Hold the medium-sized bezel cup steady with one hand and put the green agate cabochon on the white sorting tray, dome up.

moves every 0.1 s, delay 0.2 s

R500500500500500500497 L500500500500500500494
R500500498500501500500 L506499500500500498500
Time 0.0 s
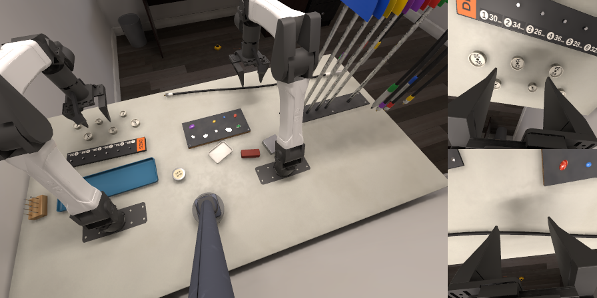C563 R527631388500600498405499469075 L387634341501600498405501468075

R499500494500504500492 L516498501501501496489
R498500489500508500500 L527496501502501494500
R496499485501512500493 L538494500502502491487
R495499483501516500500 L547492501503502489500
R494499480501518500493 L555492502503503487487
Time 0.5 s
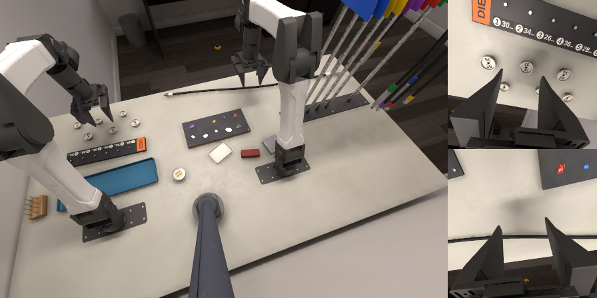C563 R526632385500600497403499475060 L394634341507600500405507470048

R493500478501520500500 L559493502503503486500
R492500477501520500493 L558494503503502486486
R492501477501520500500 L557494503504502486500
R491501477502520500493 L558493503504503485489
R492502477502520500500 L558493502504503485500
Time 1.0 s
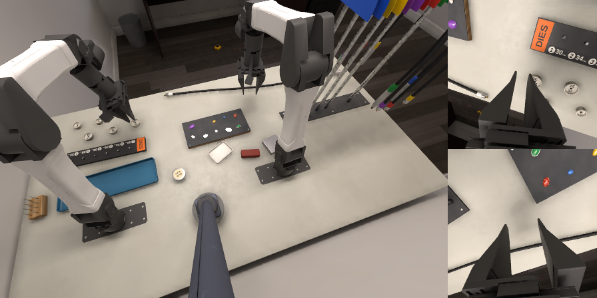C563 R523631375500600497400500507046 L420631343529596504408529475018

R493502478501521500493 L558494502504503486495
R494503479501521500500 L559495501503503486500
R493504479501520500493 L560497502503503486500
R493504479501520500500 L560498502504502486500
R494505480501520500495 L560500503504502486500
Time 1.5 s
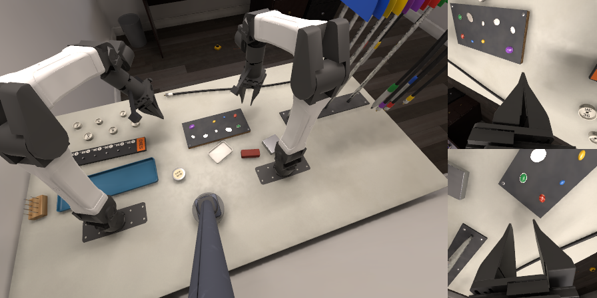C563 R520633363500600498409500541025 L449629344552585507417552482000

R494507481502520500500 L560502502503503485500
R495508483502518499500 L558504502503503485500
R496509486501515500500 L554507501502503486500
R498510489501513500500 L550509500502503488500
R499510493501510500500 L541510500501502492500
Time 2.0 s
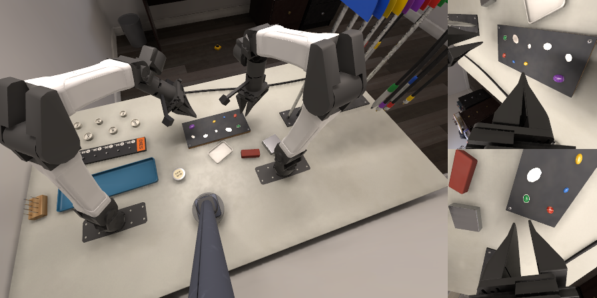C563 R517635353500600499427501568020 L478629346571570510431572490000

R498508496501506500500 L531511499500502495500
R499506499501503500500 L519509500
L509506499
hold
hold
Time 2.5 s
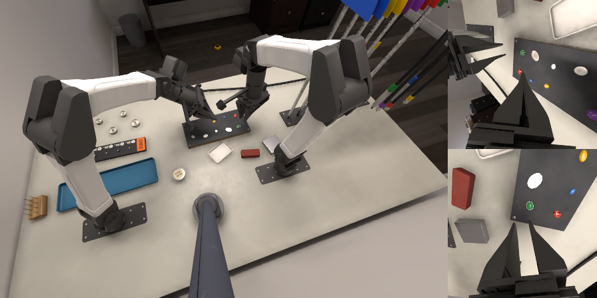C563 R517639351500600499436501577020 L493633347578562509439579493000

R500500501 L502502501
R499503502502501501500 L508507502
R498506502 L515513503
R497509502503500502500 L522520504
R497510503504501502500 L525523506
R496511503504501502500 L526524507501499500500
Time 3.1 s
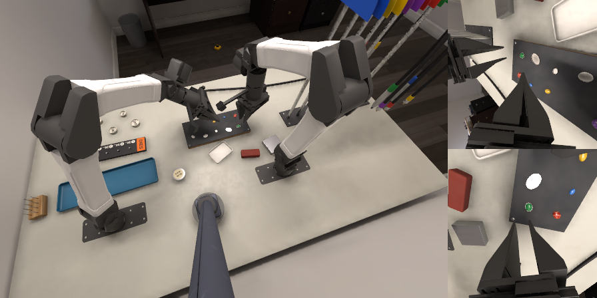C563 R516641351499600501437499577020 L497636347578562508439579493000

R495511503503501502500 L526522507
R496509502503500502500 L522519506
R497507502502500502500 L517515504
L510510503
hold
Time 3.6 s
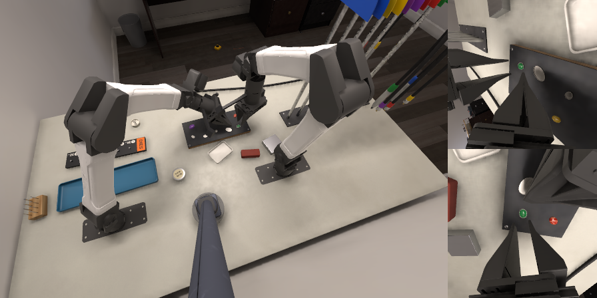C563 R515646352496600506437493578020 L508646350578561509439579493000

hold
hold
R499504499500500500500 L504503502
R499507499 L506505502
R500508499500499499500 L507506502
R500507499 L506505503
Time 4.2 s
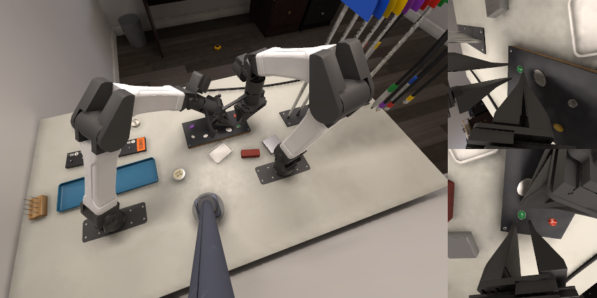C563 R514646353495600507438492578020 L510648350578561509439579493000

R500505499
L503502502
hold
R500502500
hold
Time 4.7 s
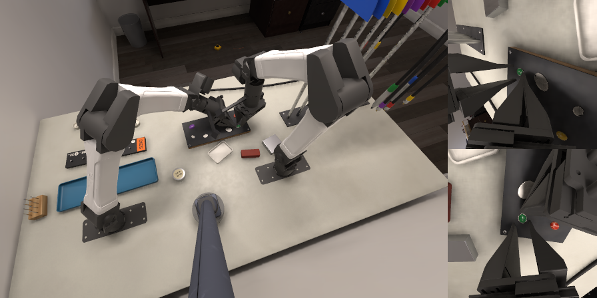C563 R514649352496600507437492577020 L512649350578562509439579493000

L501503501
L501504500
R500502500 L502506498
L501507498
L500506498
L500505499
hold
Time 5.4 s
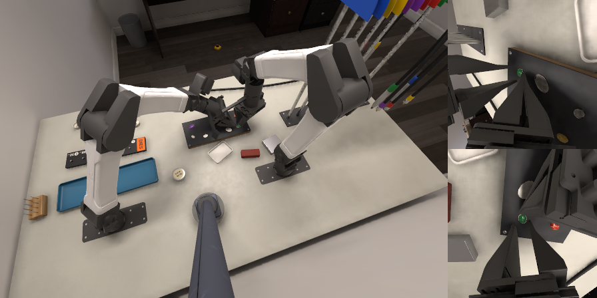C563 R514649352496600506437492577020 L512650350579561509439579493000

hold
L501505500
L503505500
L504505501
L504504501
L503505501
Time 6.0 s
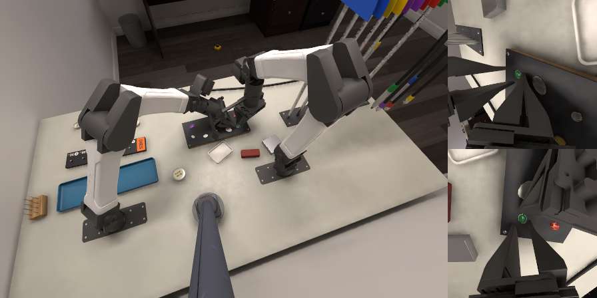C563 R514649352496600506437492577020 L512651350578562509439579493000

L502509500500500502500
L501512499
L500515499499499503500
L500515498
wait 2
R501504500500499500492
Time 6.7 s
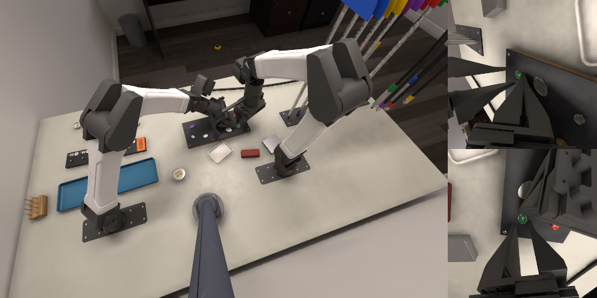C563 R514649352496600506437492577020 L513651350578562509439579493000

R501506500
R501507500
R501507500500499499500
hold
hold
R501503500499500500500
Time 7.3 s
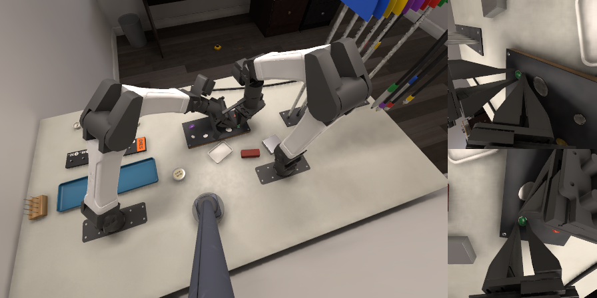C563 R514651352496600507436492576012 L513651350578562509439579493000

hold
hold
hold
hold
R502501500500500500500
hold
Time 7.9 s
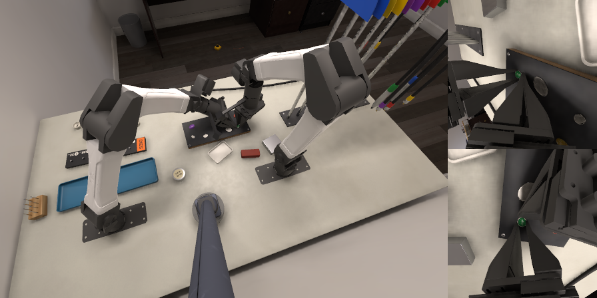C563 R514651353496600506436492576012 L513651350578562509439579493000

hold
hold
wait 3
R502501500
hold
hold
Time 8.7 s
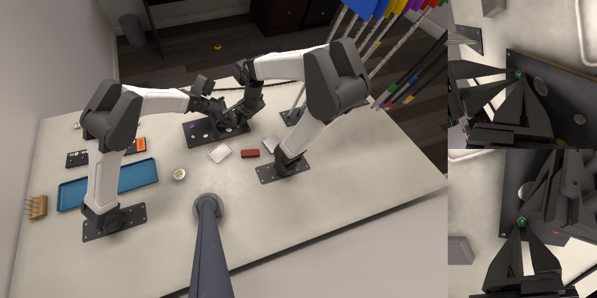C563 R515651353496600506436492576012 L513651350578562509439579493000

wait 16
R501502499
hold
R502503499
hold
R501503498499500499500
R501504497
R502504497
R503504497
R503505496498500499500
R502505496
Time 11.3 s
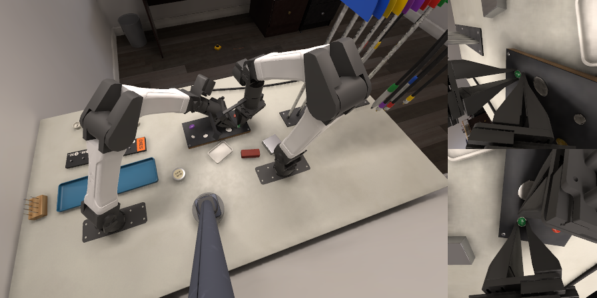C563 R515651353495600507436492576012 L513651350578561509439579493000

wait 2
R506509492497500497500
R510512489495500495500 L500515498
R510512488 L504509499500500501500
R509512488 L507503500501501499500
L506504500
R509512488494499495500
L500513499499499503500
L495519499498498505500
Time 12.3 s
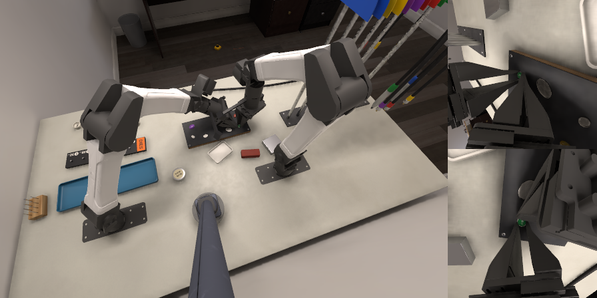C563 R515651352496600507436492577012 L514650350579560509440580494000

L495519498
L496518497
hold
hold
L497508499499499503500
L497499500500500501500
L496498499500500500500
L495499499
L495499499
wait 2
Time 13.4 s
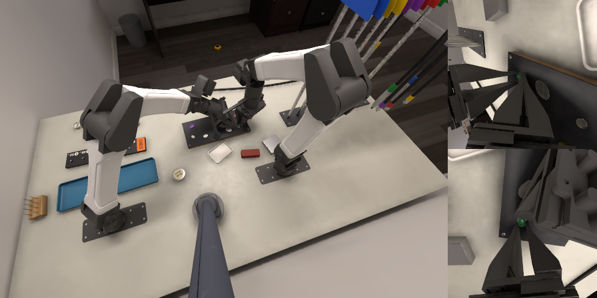C563 R515651352496600506436492576012 L513650350579560509440580494000

hold
L499498504
L500500505
L501500506500500500500
L501503506
L500508503499500501500
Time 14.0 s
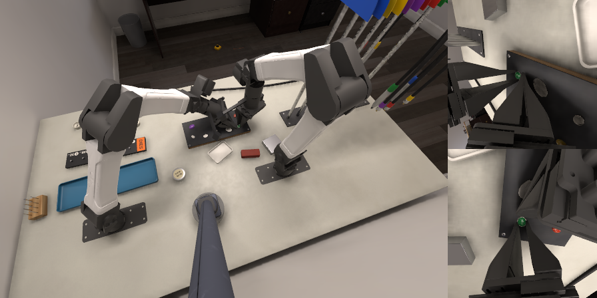C563 R515651352496600506436492576012 L513651350579561509440580494000

L498512500499500503500
L497514500499499503500
L496515500499499504500
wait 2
R510513488
R510514488494500494497 L496515500
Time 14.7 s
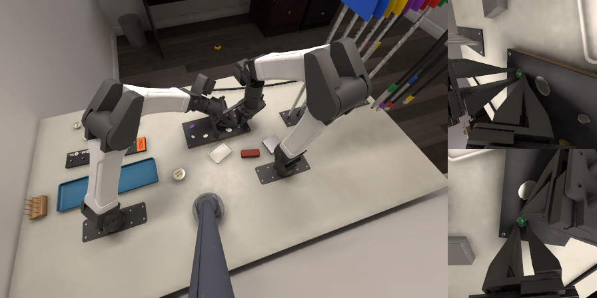C563 R515651352496600506436492576012 L513651351579561508439579494000

R510515487494499494500
hold
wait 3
R510512488495500495503
R509509489495500496500
R508509489
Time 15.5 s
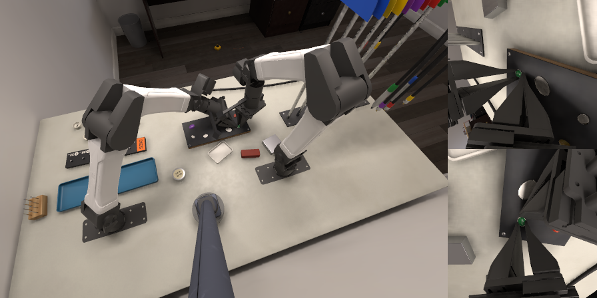C563 R515651352496600506436493576009 L513651351579561508439579494000

hold
hold
hold
hold
hold
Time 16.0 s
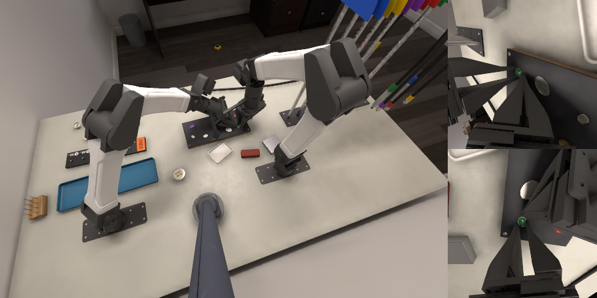C563 R515651352496600505436494576012 L513651351579561508439579494000

R500506496498500500500
R495503500499500502500
R496503501500500502500
R498504499499500501500
R501508496498500499500
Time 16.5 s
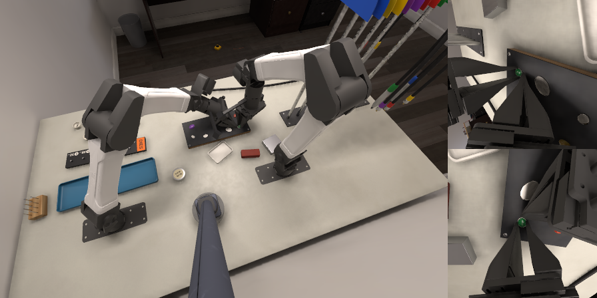C563 R515651352495600505436493576012 L513651351579561508439579494000

R504512492496499497500
R509516489495500495500
R512519486494500493500
R512520486493499493500
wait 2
L498511499499499503500
L500508498499499502500
L500506499500499502500
R512518486 L501504499500499501500
R510513489495500494500 L500506498500499502500
R507507493497500496500 L499510497500499503500
R503501497499500498500 L499513496499499504500
R501497500500500499504 L499515495499499505500
R501496501 L499515495
hold
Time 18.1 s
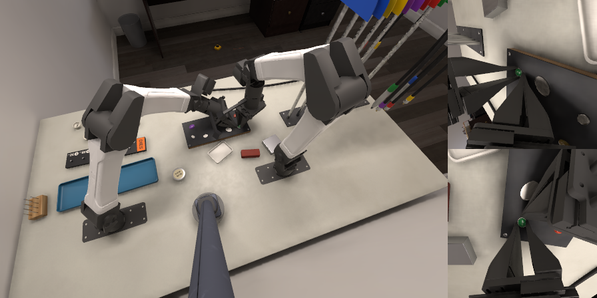C563 R515651352495600504436494577012 L513651351579561508439579494000

R499497503501500500500
hold
R499498501501499500495
hold
hold
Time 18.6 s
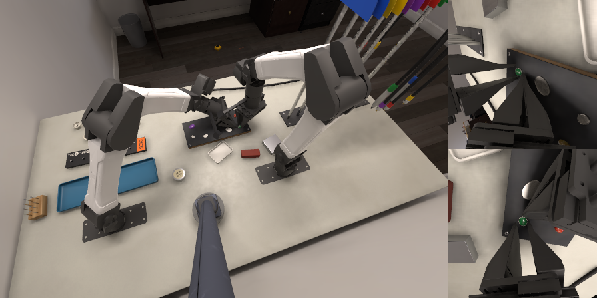C563 R515650351496600504436494576016 L513651351579561508439579494000

hold
hold
hold
R499499502
R499500502
R499500502500500500500
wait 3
R500503500500500500500
R500505499499500499500
R501506497
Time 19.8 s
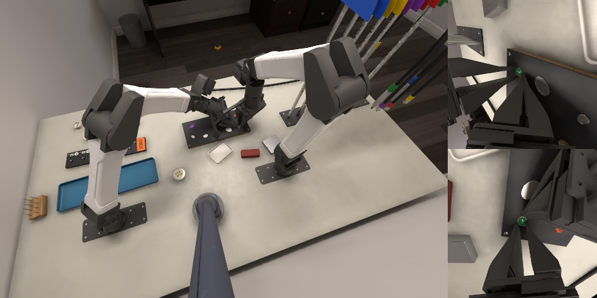C563 R515651352496600504436494577011 L513651351579561508439579494000

R502506497498500499500
R500506497498500500500
R498506498499500501500
hold
R498506498
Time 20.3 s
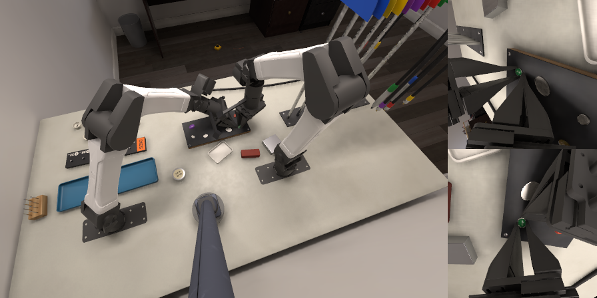C563 R515651352495600503436494577011 L513651351579561508439579494000

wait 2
R503511495497500498500 L500506497500499503500
R507515491495500496500 L502497499501500501500
R510520488494499494500 L503497499
R513523485492499492500 L505497499501499501500
R514524485
hold
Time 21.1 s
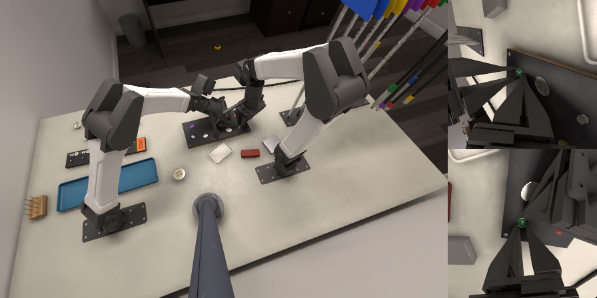C563 R515652352496600503436495576011 L514651350579561508439579493000

L504501499501500501500
L504504498501500502500
L503508498501499503500
R514523485 L503511497500499503500
L502511497
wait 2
R514524485492500491500 L504507498501500502500
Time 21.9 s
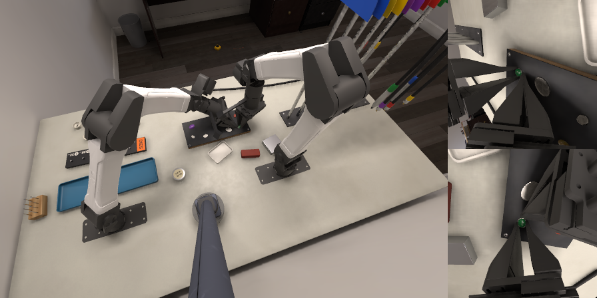C563 R515652352496600503436495576011 L514651350578562508439579493000

L505503498501500501500
R514524485 L505502499501500500500
L504503499501500501500
L504506498501500502500
R515524485493500492497 L503509497500500502500
L502508497500499502500
hold
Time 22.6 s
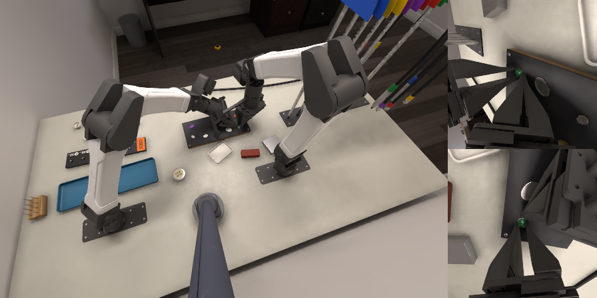C563 R515652351496600502436496577011 L514651350578562508439579493000

L502509497
hold
hold
R516528484493500490500
R518531483493500488500
R520533482493500487500
R520533483493500487500
R520533484
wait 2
R513523493498500492500
R507515500501500495500
R504511500501500497500
R502509500501501498500
R501507501501501499500
R500506501501500499503
hold
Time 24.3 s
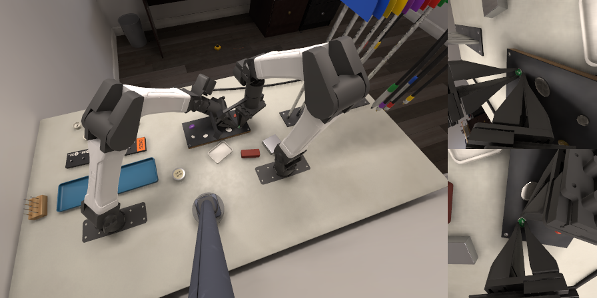C563 R515651351495600502436495577007 L514651350578562509439579492000

hold
R503510501501500498500
R506514499500500496500
R509519498499500494500
R512523497499501492500
R514527495498501490500
R517530494498501489500
R518530494
hold
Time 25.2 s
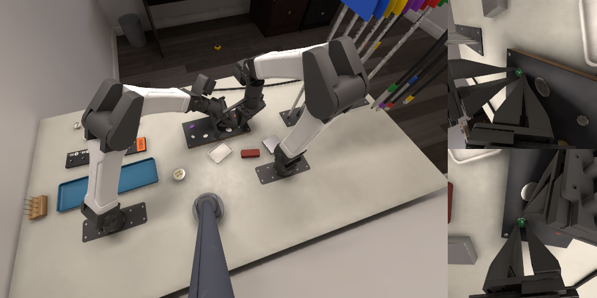C563 R515652351496600503436495577011 L514651350578562509439579492000

hold
R512522496499500492500
R508515498499500494500 L502507497
R505510499500501497500 L500502498500500501500
R503505501501501498500 L498496499
R503501501501500498500 L499496497500500500500
R503498502500500498507 L501496493
R502497502 L500497494501500501500
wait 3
R501499503502500499494 L500497499500500500500
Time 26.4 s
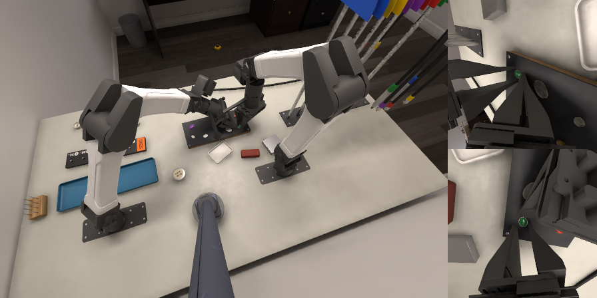C563 R515650351496600501436496577018 L514651349578562509438578493000

hold
hold
R501499502
hold
R500499502501500500500
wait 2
L501499500
R500500502 L502500501
R500501502500500500500 L503501502
R501501503500500500500 L503503502499499501500
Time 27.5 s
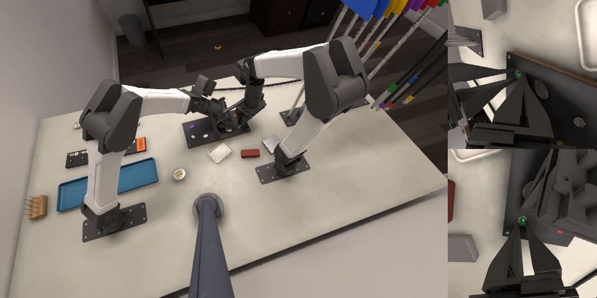C563 R515650351496600502436496577012 L514651349578562509438578493000

L502508500499499502500
L500511499499499503500
L499513498498499503500
L499515498498499504500
hold
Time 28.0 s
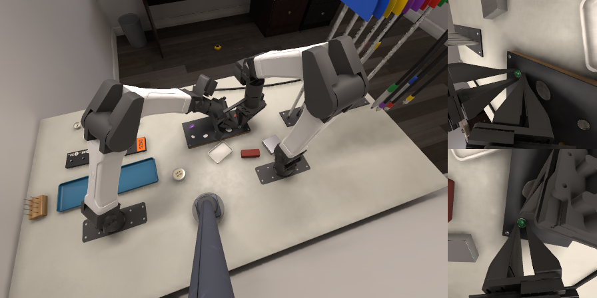C563 R516651352497600502436496577012 L514651350577563509438578492000

L498516498
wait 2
R501499501
R502499500500500500500
R503499499
R503499499500499500500
R503500499
hold
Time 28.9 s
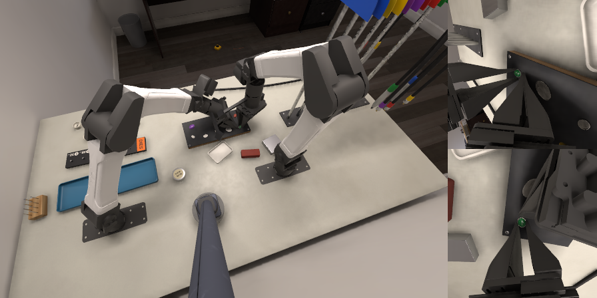C563 R516651351497600502436497577012 L514651350577563509438578492000

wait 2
R500500500
R499500503
hold
R499500502500500500500
hold
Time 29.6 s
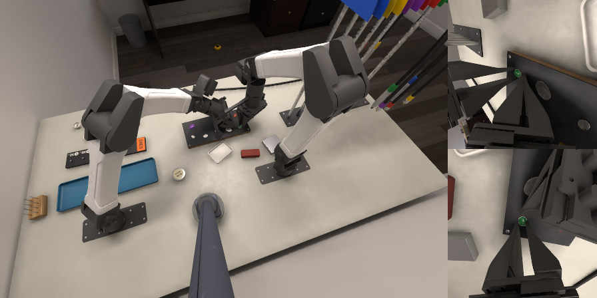C563 R517651352497600502435496576012 L514651350577563509438578492000

hold
R500501499
R500503498
R501505498
R501504498499500499500
R502505497
R502506497
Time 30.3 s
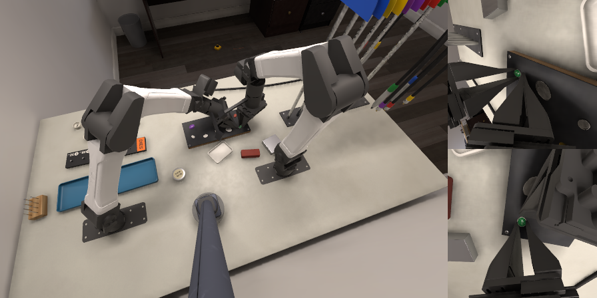C563 R516651352497600502435496576012 L514651350577563509438578492000

hold
hold
R505510495499500497500 L499506499499500502500
R508514494500500496500 L500498500500500501500
R511518491500500494500 L503500499
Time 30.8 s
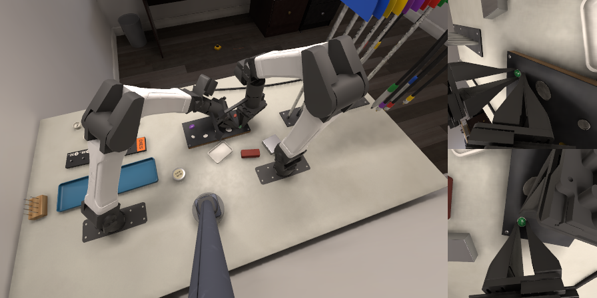C563 R517651352497600502435496576012 L514651350577563509438578492000

R514523489499500492500 L505504499
R517527487496500490500 L504504501500499501500
R519530485494500488500 L504504500
R520530484 L502507498499500502500
L501511497
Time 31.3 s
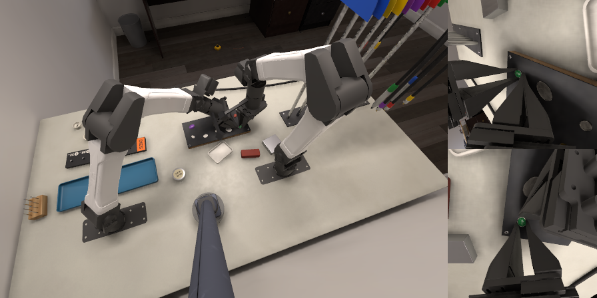C563 R517652352497600505435494576012 L515651350577563509437577491000

L500514496499500503500
L500517495498500504500
hold
L500517495
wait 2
R520529485494500488503
R520529485494500488503 L499518495
R520529485495500489496
hold
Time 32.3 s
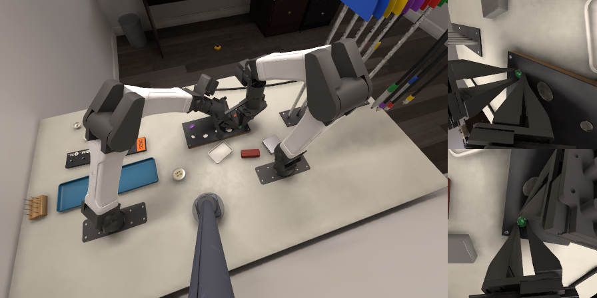C563 R517652352497600505436494576015 L515651350577564509437577491000

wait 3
R514521490496500492500
R509515495498500495510
R506510497499500497506
R505507495499500497500
R502504498500500498500
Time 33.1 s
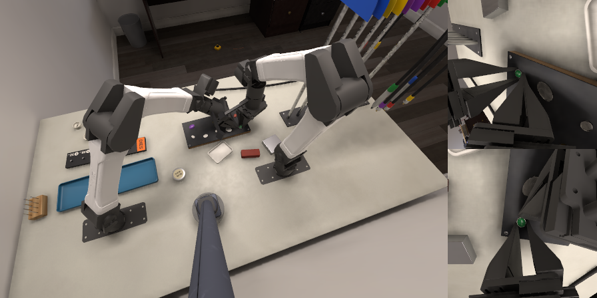C563 R516652353495600507436492576022 L515651350577564509437577491000

R502502500501500499500
R502499501
R502497502500500499500
R501496501
hold
hold
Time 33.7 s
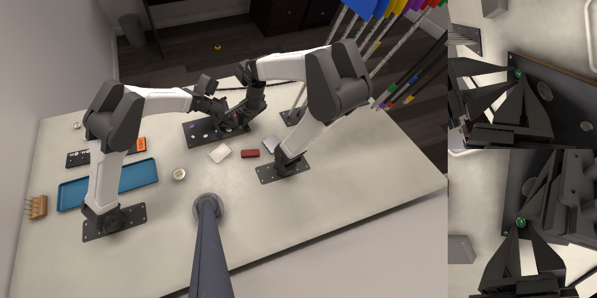C563 R516651352495600506436493576018 L515651350577564509437577491000

hold
R502499499500500499500
R503500497499500500494
R503500498
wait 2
R501500500500500500504
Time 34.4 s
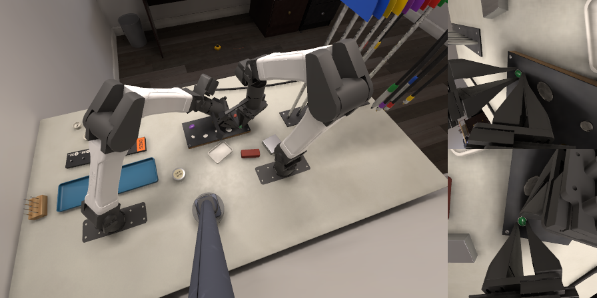C563 R517651352495600505435493576012 L515651350577564509437577491000

R500500502
R500500502500501500496
hold
R499500502500500500500
hold
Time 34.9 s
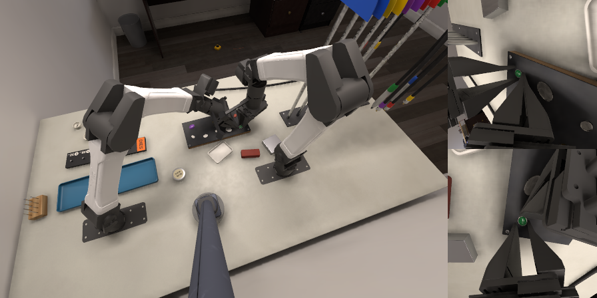C563 R517651352496600505436493576012 L515651350577564509437577491000

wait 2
R499499501
hold
R499500501
R499501501500500500500
R500502500
R501502501500500499500
R501503500
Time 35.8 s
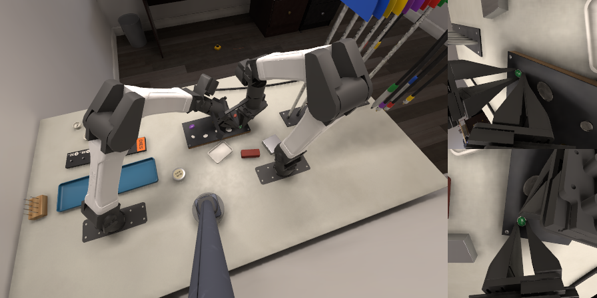C563 R517651352496600505435493576012 L515651350577564509437577491000

R502504500499500498500
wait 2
R503507500500500498500
R505510500500500497500
R507514499499500495500
R508518497499500494500
R511520497498501493500
R513522496498501492500
hold
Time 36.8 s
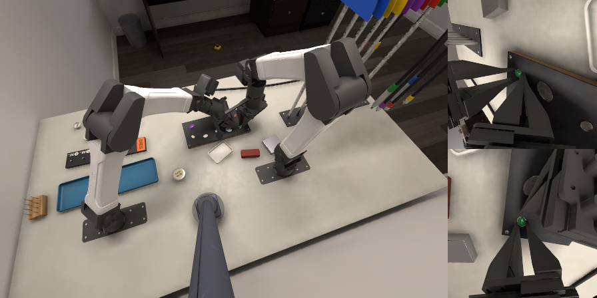C563 R517652352497600504436494576012 L515651350577564509437577491000

R513522496
hold
hold
R512522496498500492497
hold
hold
R514523494
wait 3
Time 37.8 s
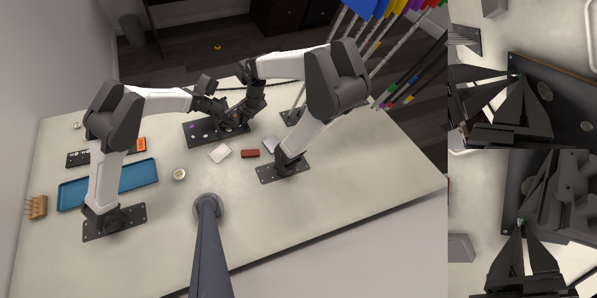C563 R517651352496600505435494576008 L515651350577564509437577491000

hold
R508515496498501495500
R504507498499501498500
R501502498499500499500
R501499498500500500517
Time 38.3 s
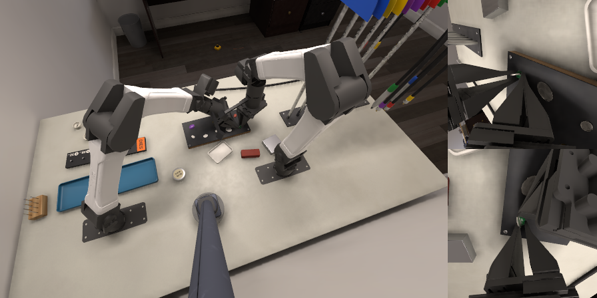C563 R517651353496600505436494576008 L515651350577564509437577491000

R506498499
R510498499
R511497500
R508496501
hold
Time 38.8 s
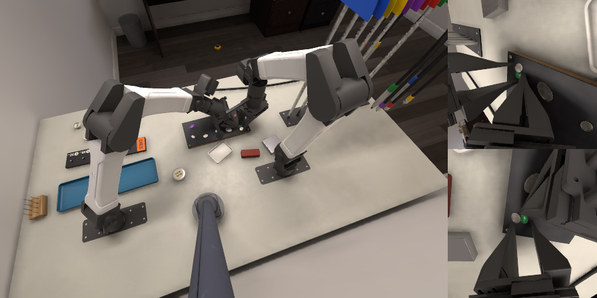C563 R518650352496600504436494576025 L515651350577564509437577491000

hold
hold
R498500499500500500495
R496501500500500500490
R494501501
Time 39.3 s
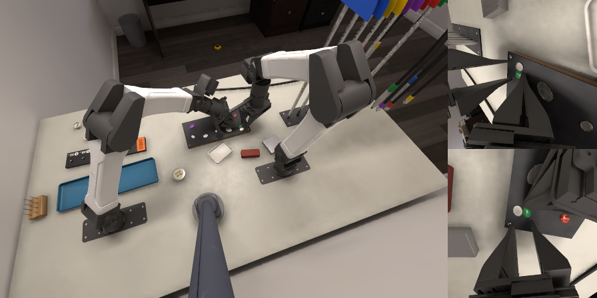C563 R520650353496600505436493576025 L515651350577564509437577491000

R493502501
R493502502500501500500
R494502503
R495501503
hold
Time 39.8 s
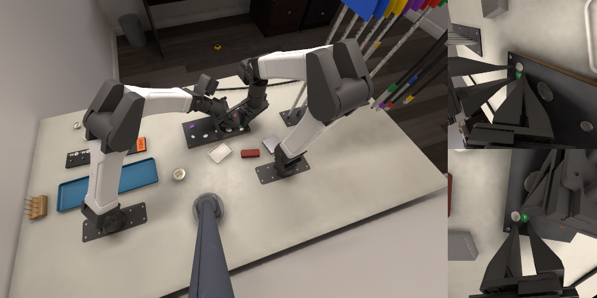C563 R518651352496600504436494577015 L515651350577564509437577491000

hold
hold
R497500504
R495500505
R494500505
R495500505
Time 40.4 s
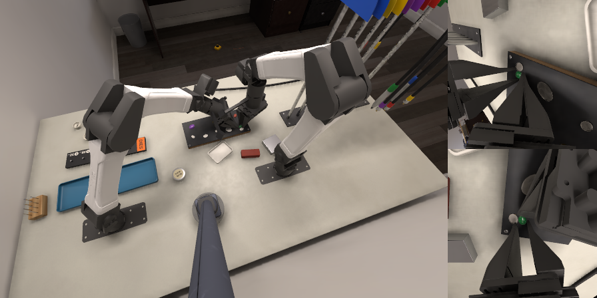C563 R516651353496600504436494577015 L515651350577564509437577491000

R495500506
R495500508
R495499508502501501500
hold
hold
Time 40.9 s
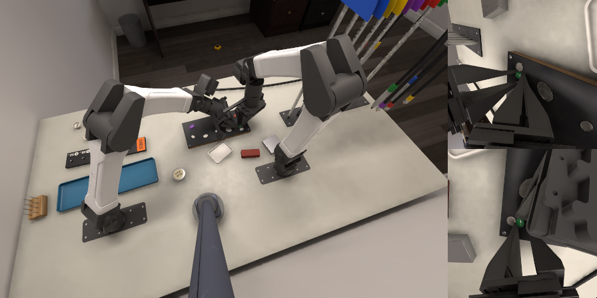C563 R515651353497600503436496577016 L515651350577564509437577491000

R497499507 L499506497499500502500
R499498506 L498495498500500500500
L497492495
R498499506 L497490491
R498500508 L497489495
R497499509
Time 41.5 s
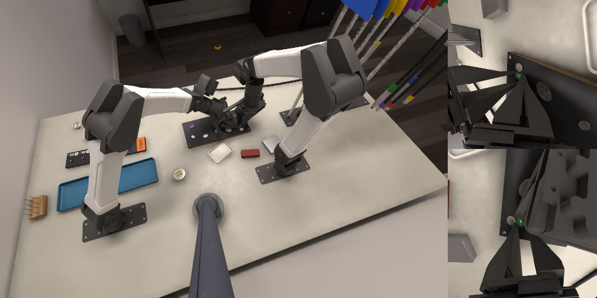C563 R516651353497600503436496577015 L514651349577564509437577490000

R498499509
R498500508 L501497499
hold
hold
R500501508
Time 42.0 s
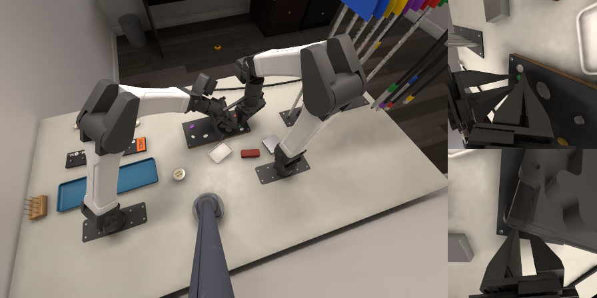C563 R515651354496600504437495577015 L514649348577564509437577491000

R501501510
R503501511
R504502510
R504501510
R504501509
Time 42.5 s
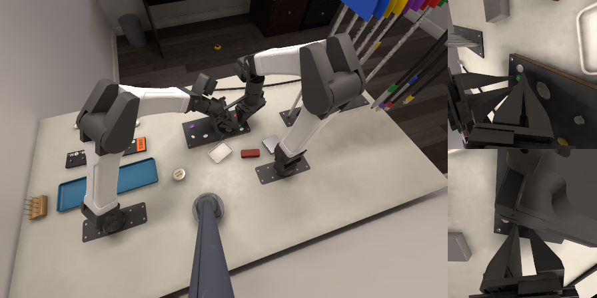C563 R516651356495600503436494577015 L514649348577564509437577491000

hold
hold
hold
R501500503502500501503
R501500499503500502500
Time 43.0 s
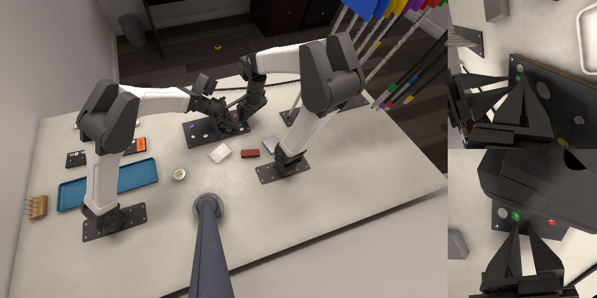C563 R517651357495600503437495577015 L514649348577564509437577491000

R501501495503500502500
R500501493502500502500
R497500493501500502500
R495499494
R495499497
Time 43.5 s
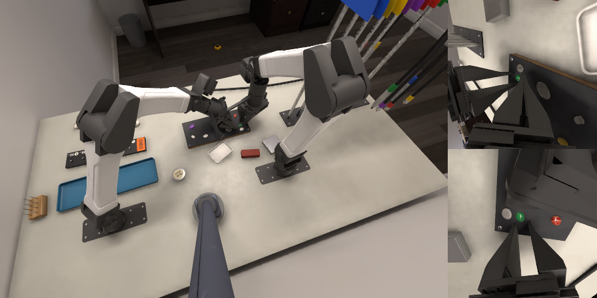C563 R518651355493600506437491577018 L514649348577564509437577491000

R497500499
hold
hold
R497500501501500500497 L503498500500499499500
R496500502 L505499500500498498500
R497500502 L506501500501498498500
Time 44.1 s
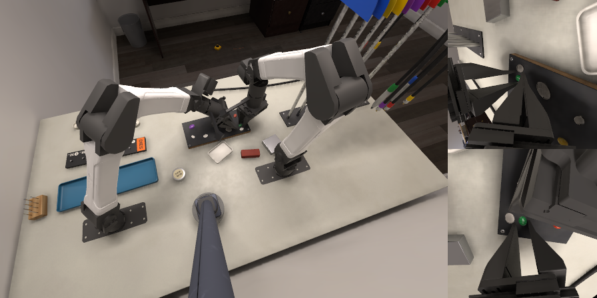C563 R517651354493600506437491577018 L514649348577564509437577491000

L507503499501498498500
R499501502500500500500 L507505500500498498500
L506506500
R499501502
R499501502
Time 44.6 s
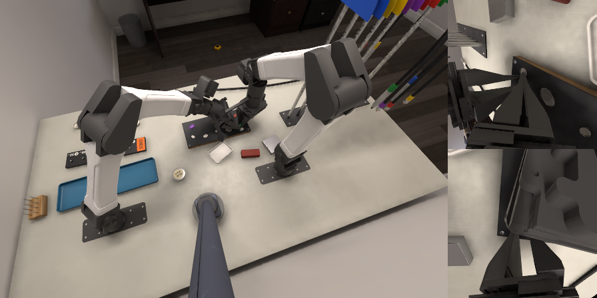C563 R516651354493600506437491577015 L516649348578561511440579489000

hold
hold
L501506500
L501508501
L501508501
L502506500
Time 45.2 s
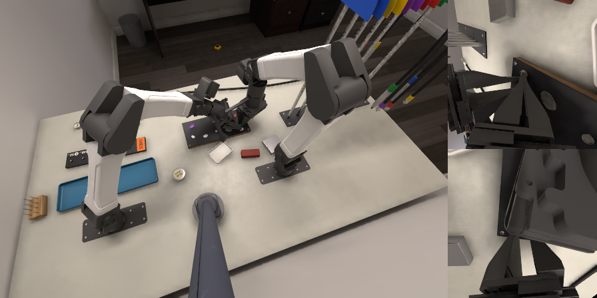C563 R516651354493600506437491577015 L517650348579561512440579489000

L499510500499499502500
L498514499498499503500
L496518498497499504500
R499501502500500500494 L495521497497499505500
L496521495497499505500
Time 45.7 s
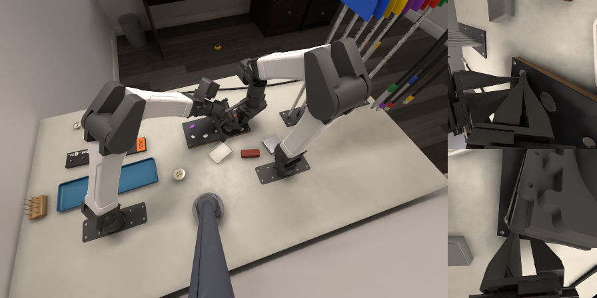C563 R516651354493600506437491577015 L517651348579560512441580489000

hold
R499501502501500500497
hold
hold
hold
hold
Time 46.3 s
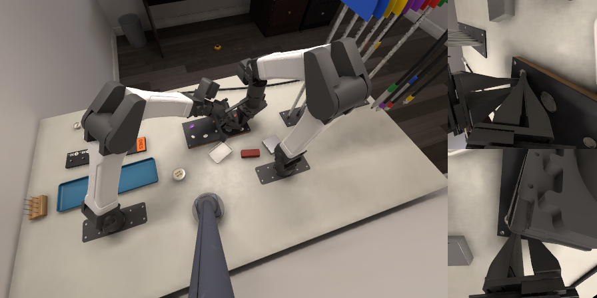C563 R516651354493600506437491577011 L517651348579560512441580490000

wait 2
R503499504
R507496505
R509493505
R509490503501500500500
R509487499
R509486495
R509488490
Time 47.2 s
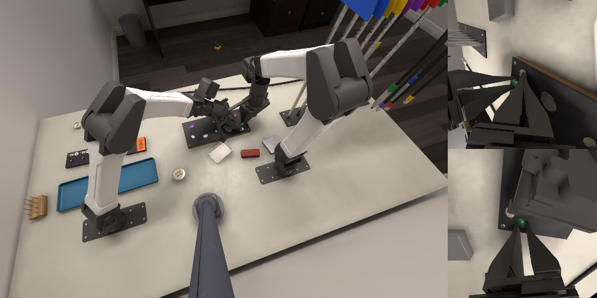C563 R519650355494600506437492577011 L517651348579560512441580490000

R507490488
R505494490
hold
hold
hold
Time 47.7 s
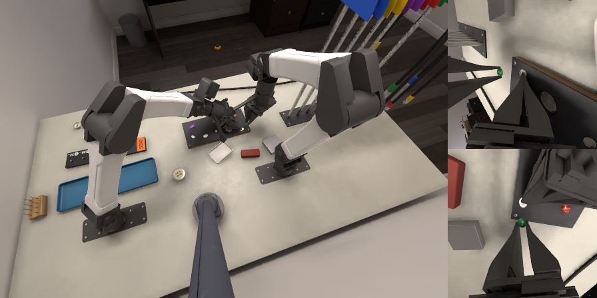C563 R523645351493600507437490577011 L517651348579560512441580490000

R498501490501499503500 L494521496497502506500
R494501482503498505500 L493520495498507506500
R488502474504498508500 L494519494498512506500
R482504471505498511500 L493519494499515505500
R478505469506498512500 L494519495500517505500
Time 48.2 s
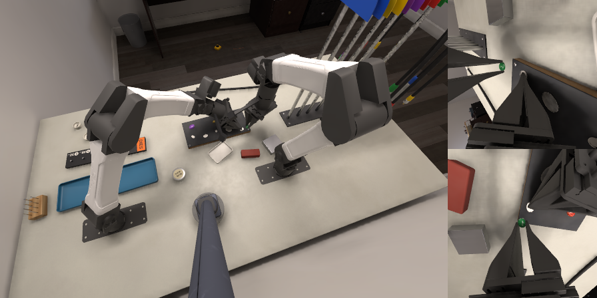C563 R522645346489599509436486576011 L517651349579560508440580495000

R474506468506497512500 L494518495500518505500
R471506470504497510500 L494518496500517505500
R471507473502498507500 L494518496500514505500
R472508476500499505500 L493518496500511505500
R474510480 L493518496499508505500
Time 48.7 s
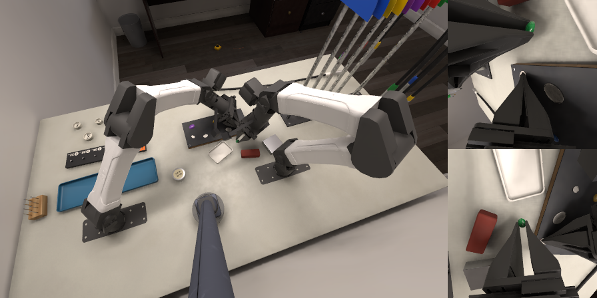C563 R510647331472595515438470572011 L517651348579560488442580517000

R479511487499499501500 L493518496498504505500
R484511493
R492508497
hold
hold
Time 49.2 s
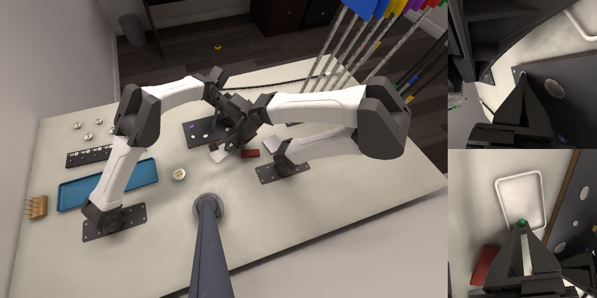C563 R499651324468594514438468572011 L517651348578560482444579524000

hold
R501502500500500499506
hold
hold
hold
R502503499500500499500
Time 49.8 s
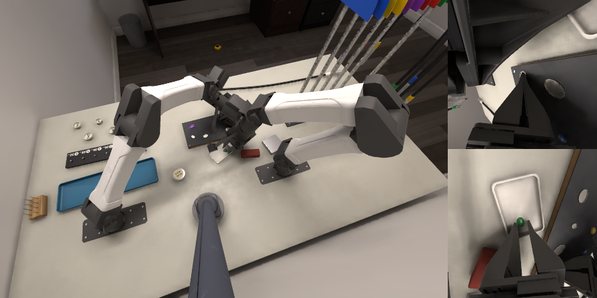C563 R498651324467593514438468572017 L518651348578560482444579524000

R502502499
R503498499500500500500
R504492499
R506486496500500500506 L495512497498500504500
R508480494 L498501499499500502500
R510477493500500500513 L498493502500500500500
R512477492 L497488504
R513480492 L496485505501500500510
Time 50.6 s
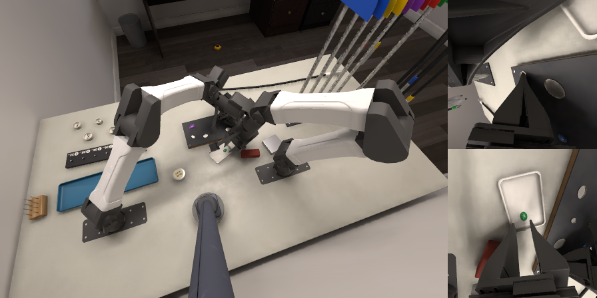C563 R501647322468594514438468572023 L518650348578560481444579524000

R512483493 L494482509501500500506
R508488495 L492482513501500500507
L492483516
R502497499 L492488515500500500521
L493494511499500500500
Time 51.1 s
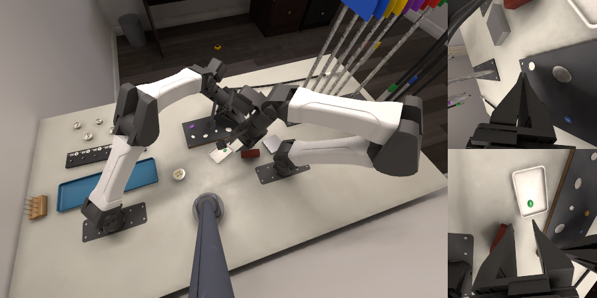C563 R506638319468594514438468572030 L515643351577561482444579524004

R500498500 L495499507
L497501503
hold
hold
hold
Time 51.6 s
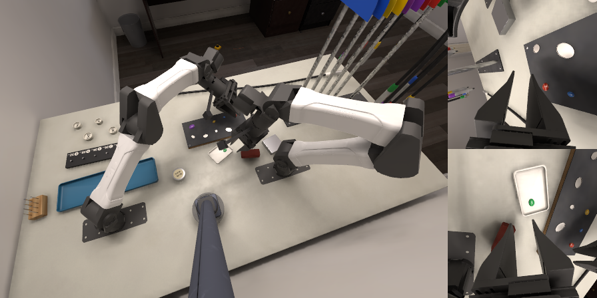C563 R506638319468594513438468572030 L513639356578561482444579525025

hold
hold
hold
hold
hold
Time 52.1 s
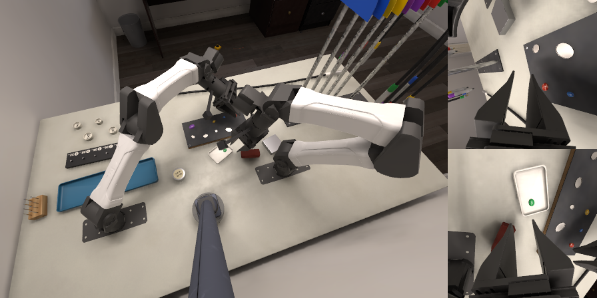C563 R506638319468594513438468572030 L513639356578561482444579525025

hold
hold
hold
hold
hold
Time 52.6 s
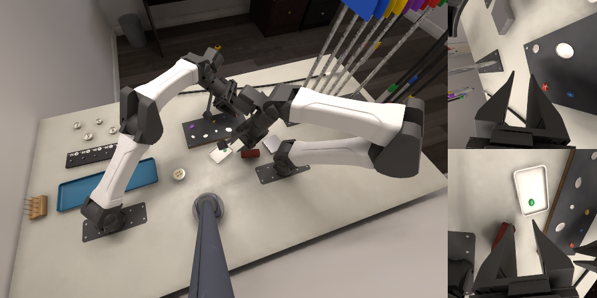C563 R506638319468594513438468572030 L513639356578561482444579525025

done
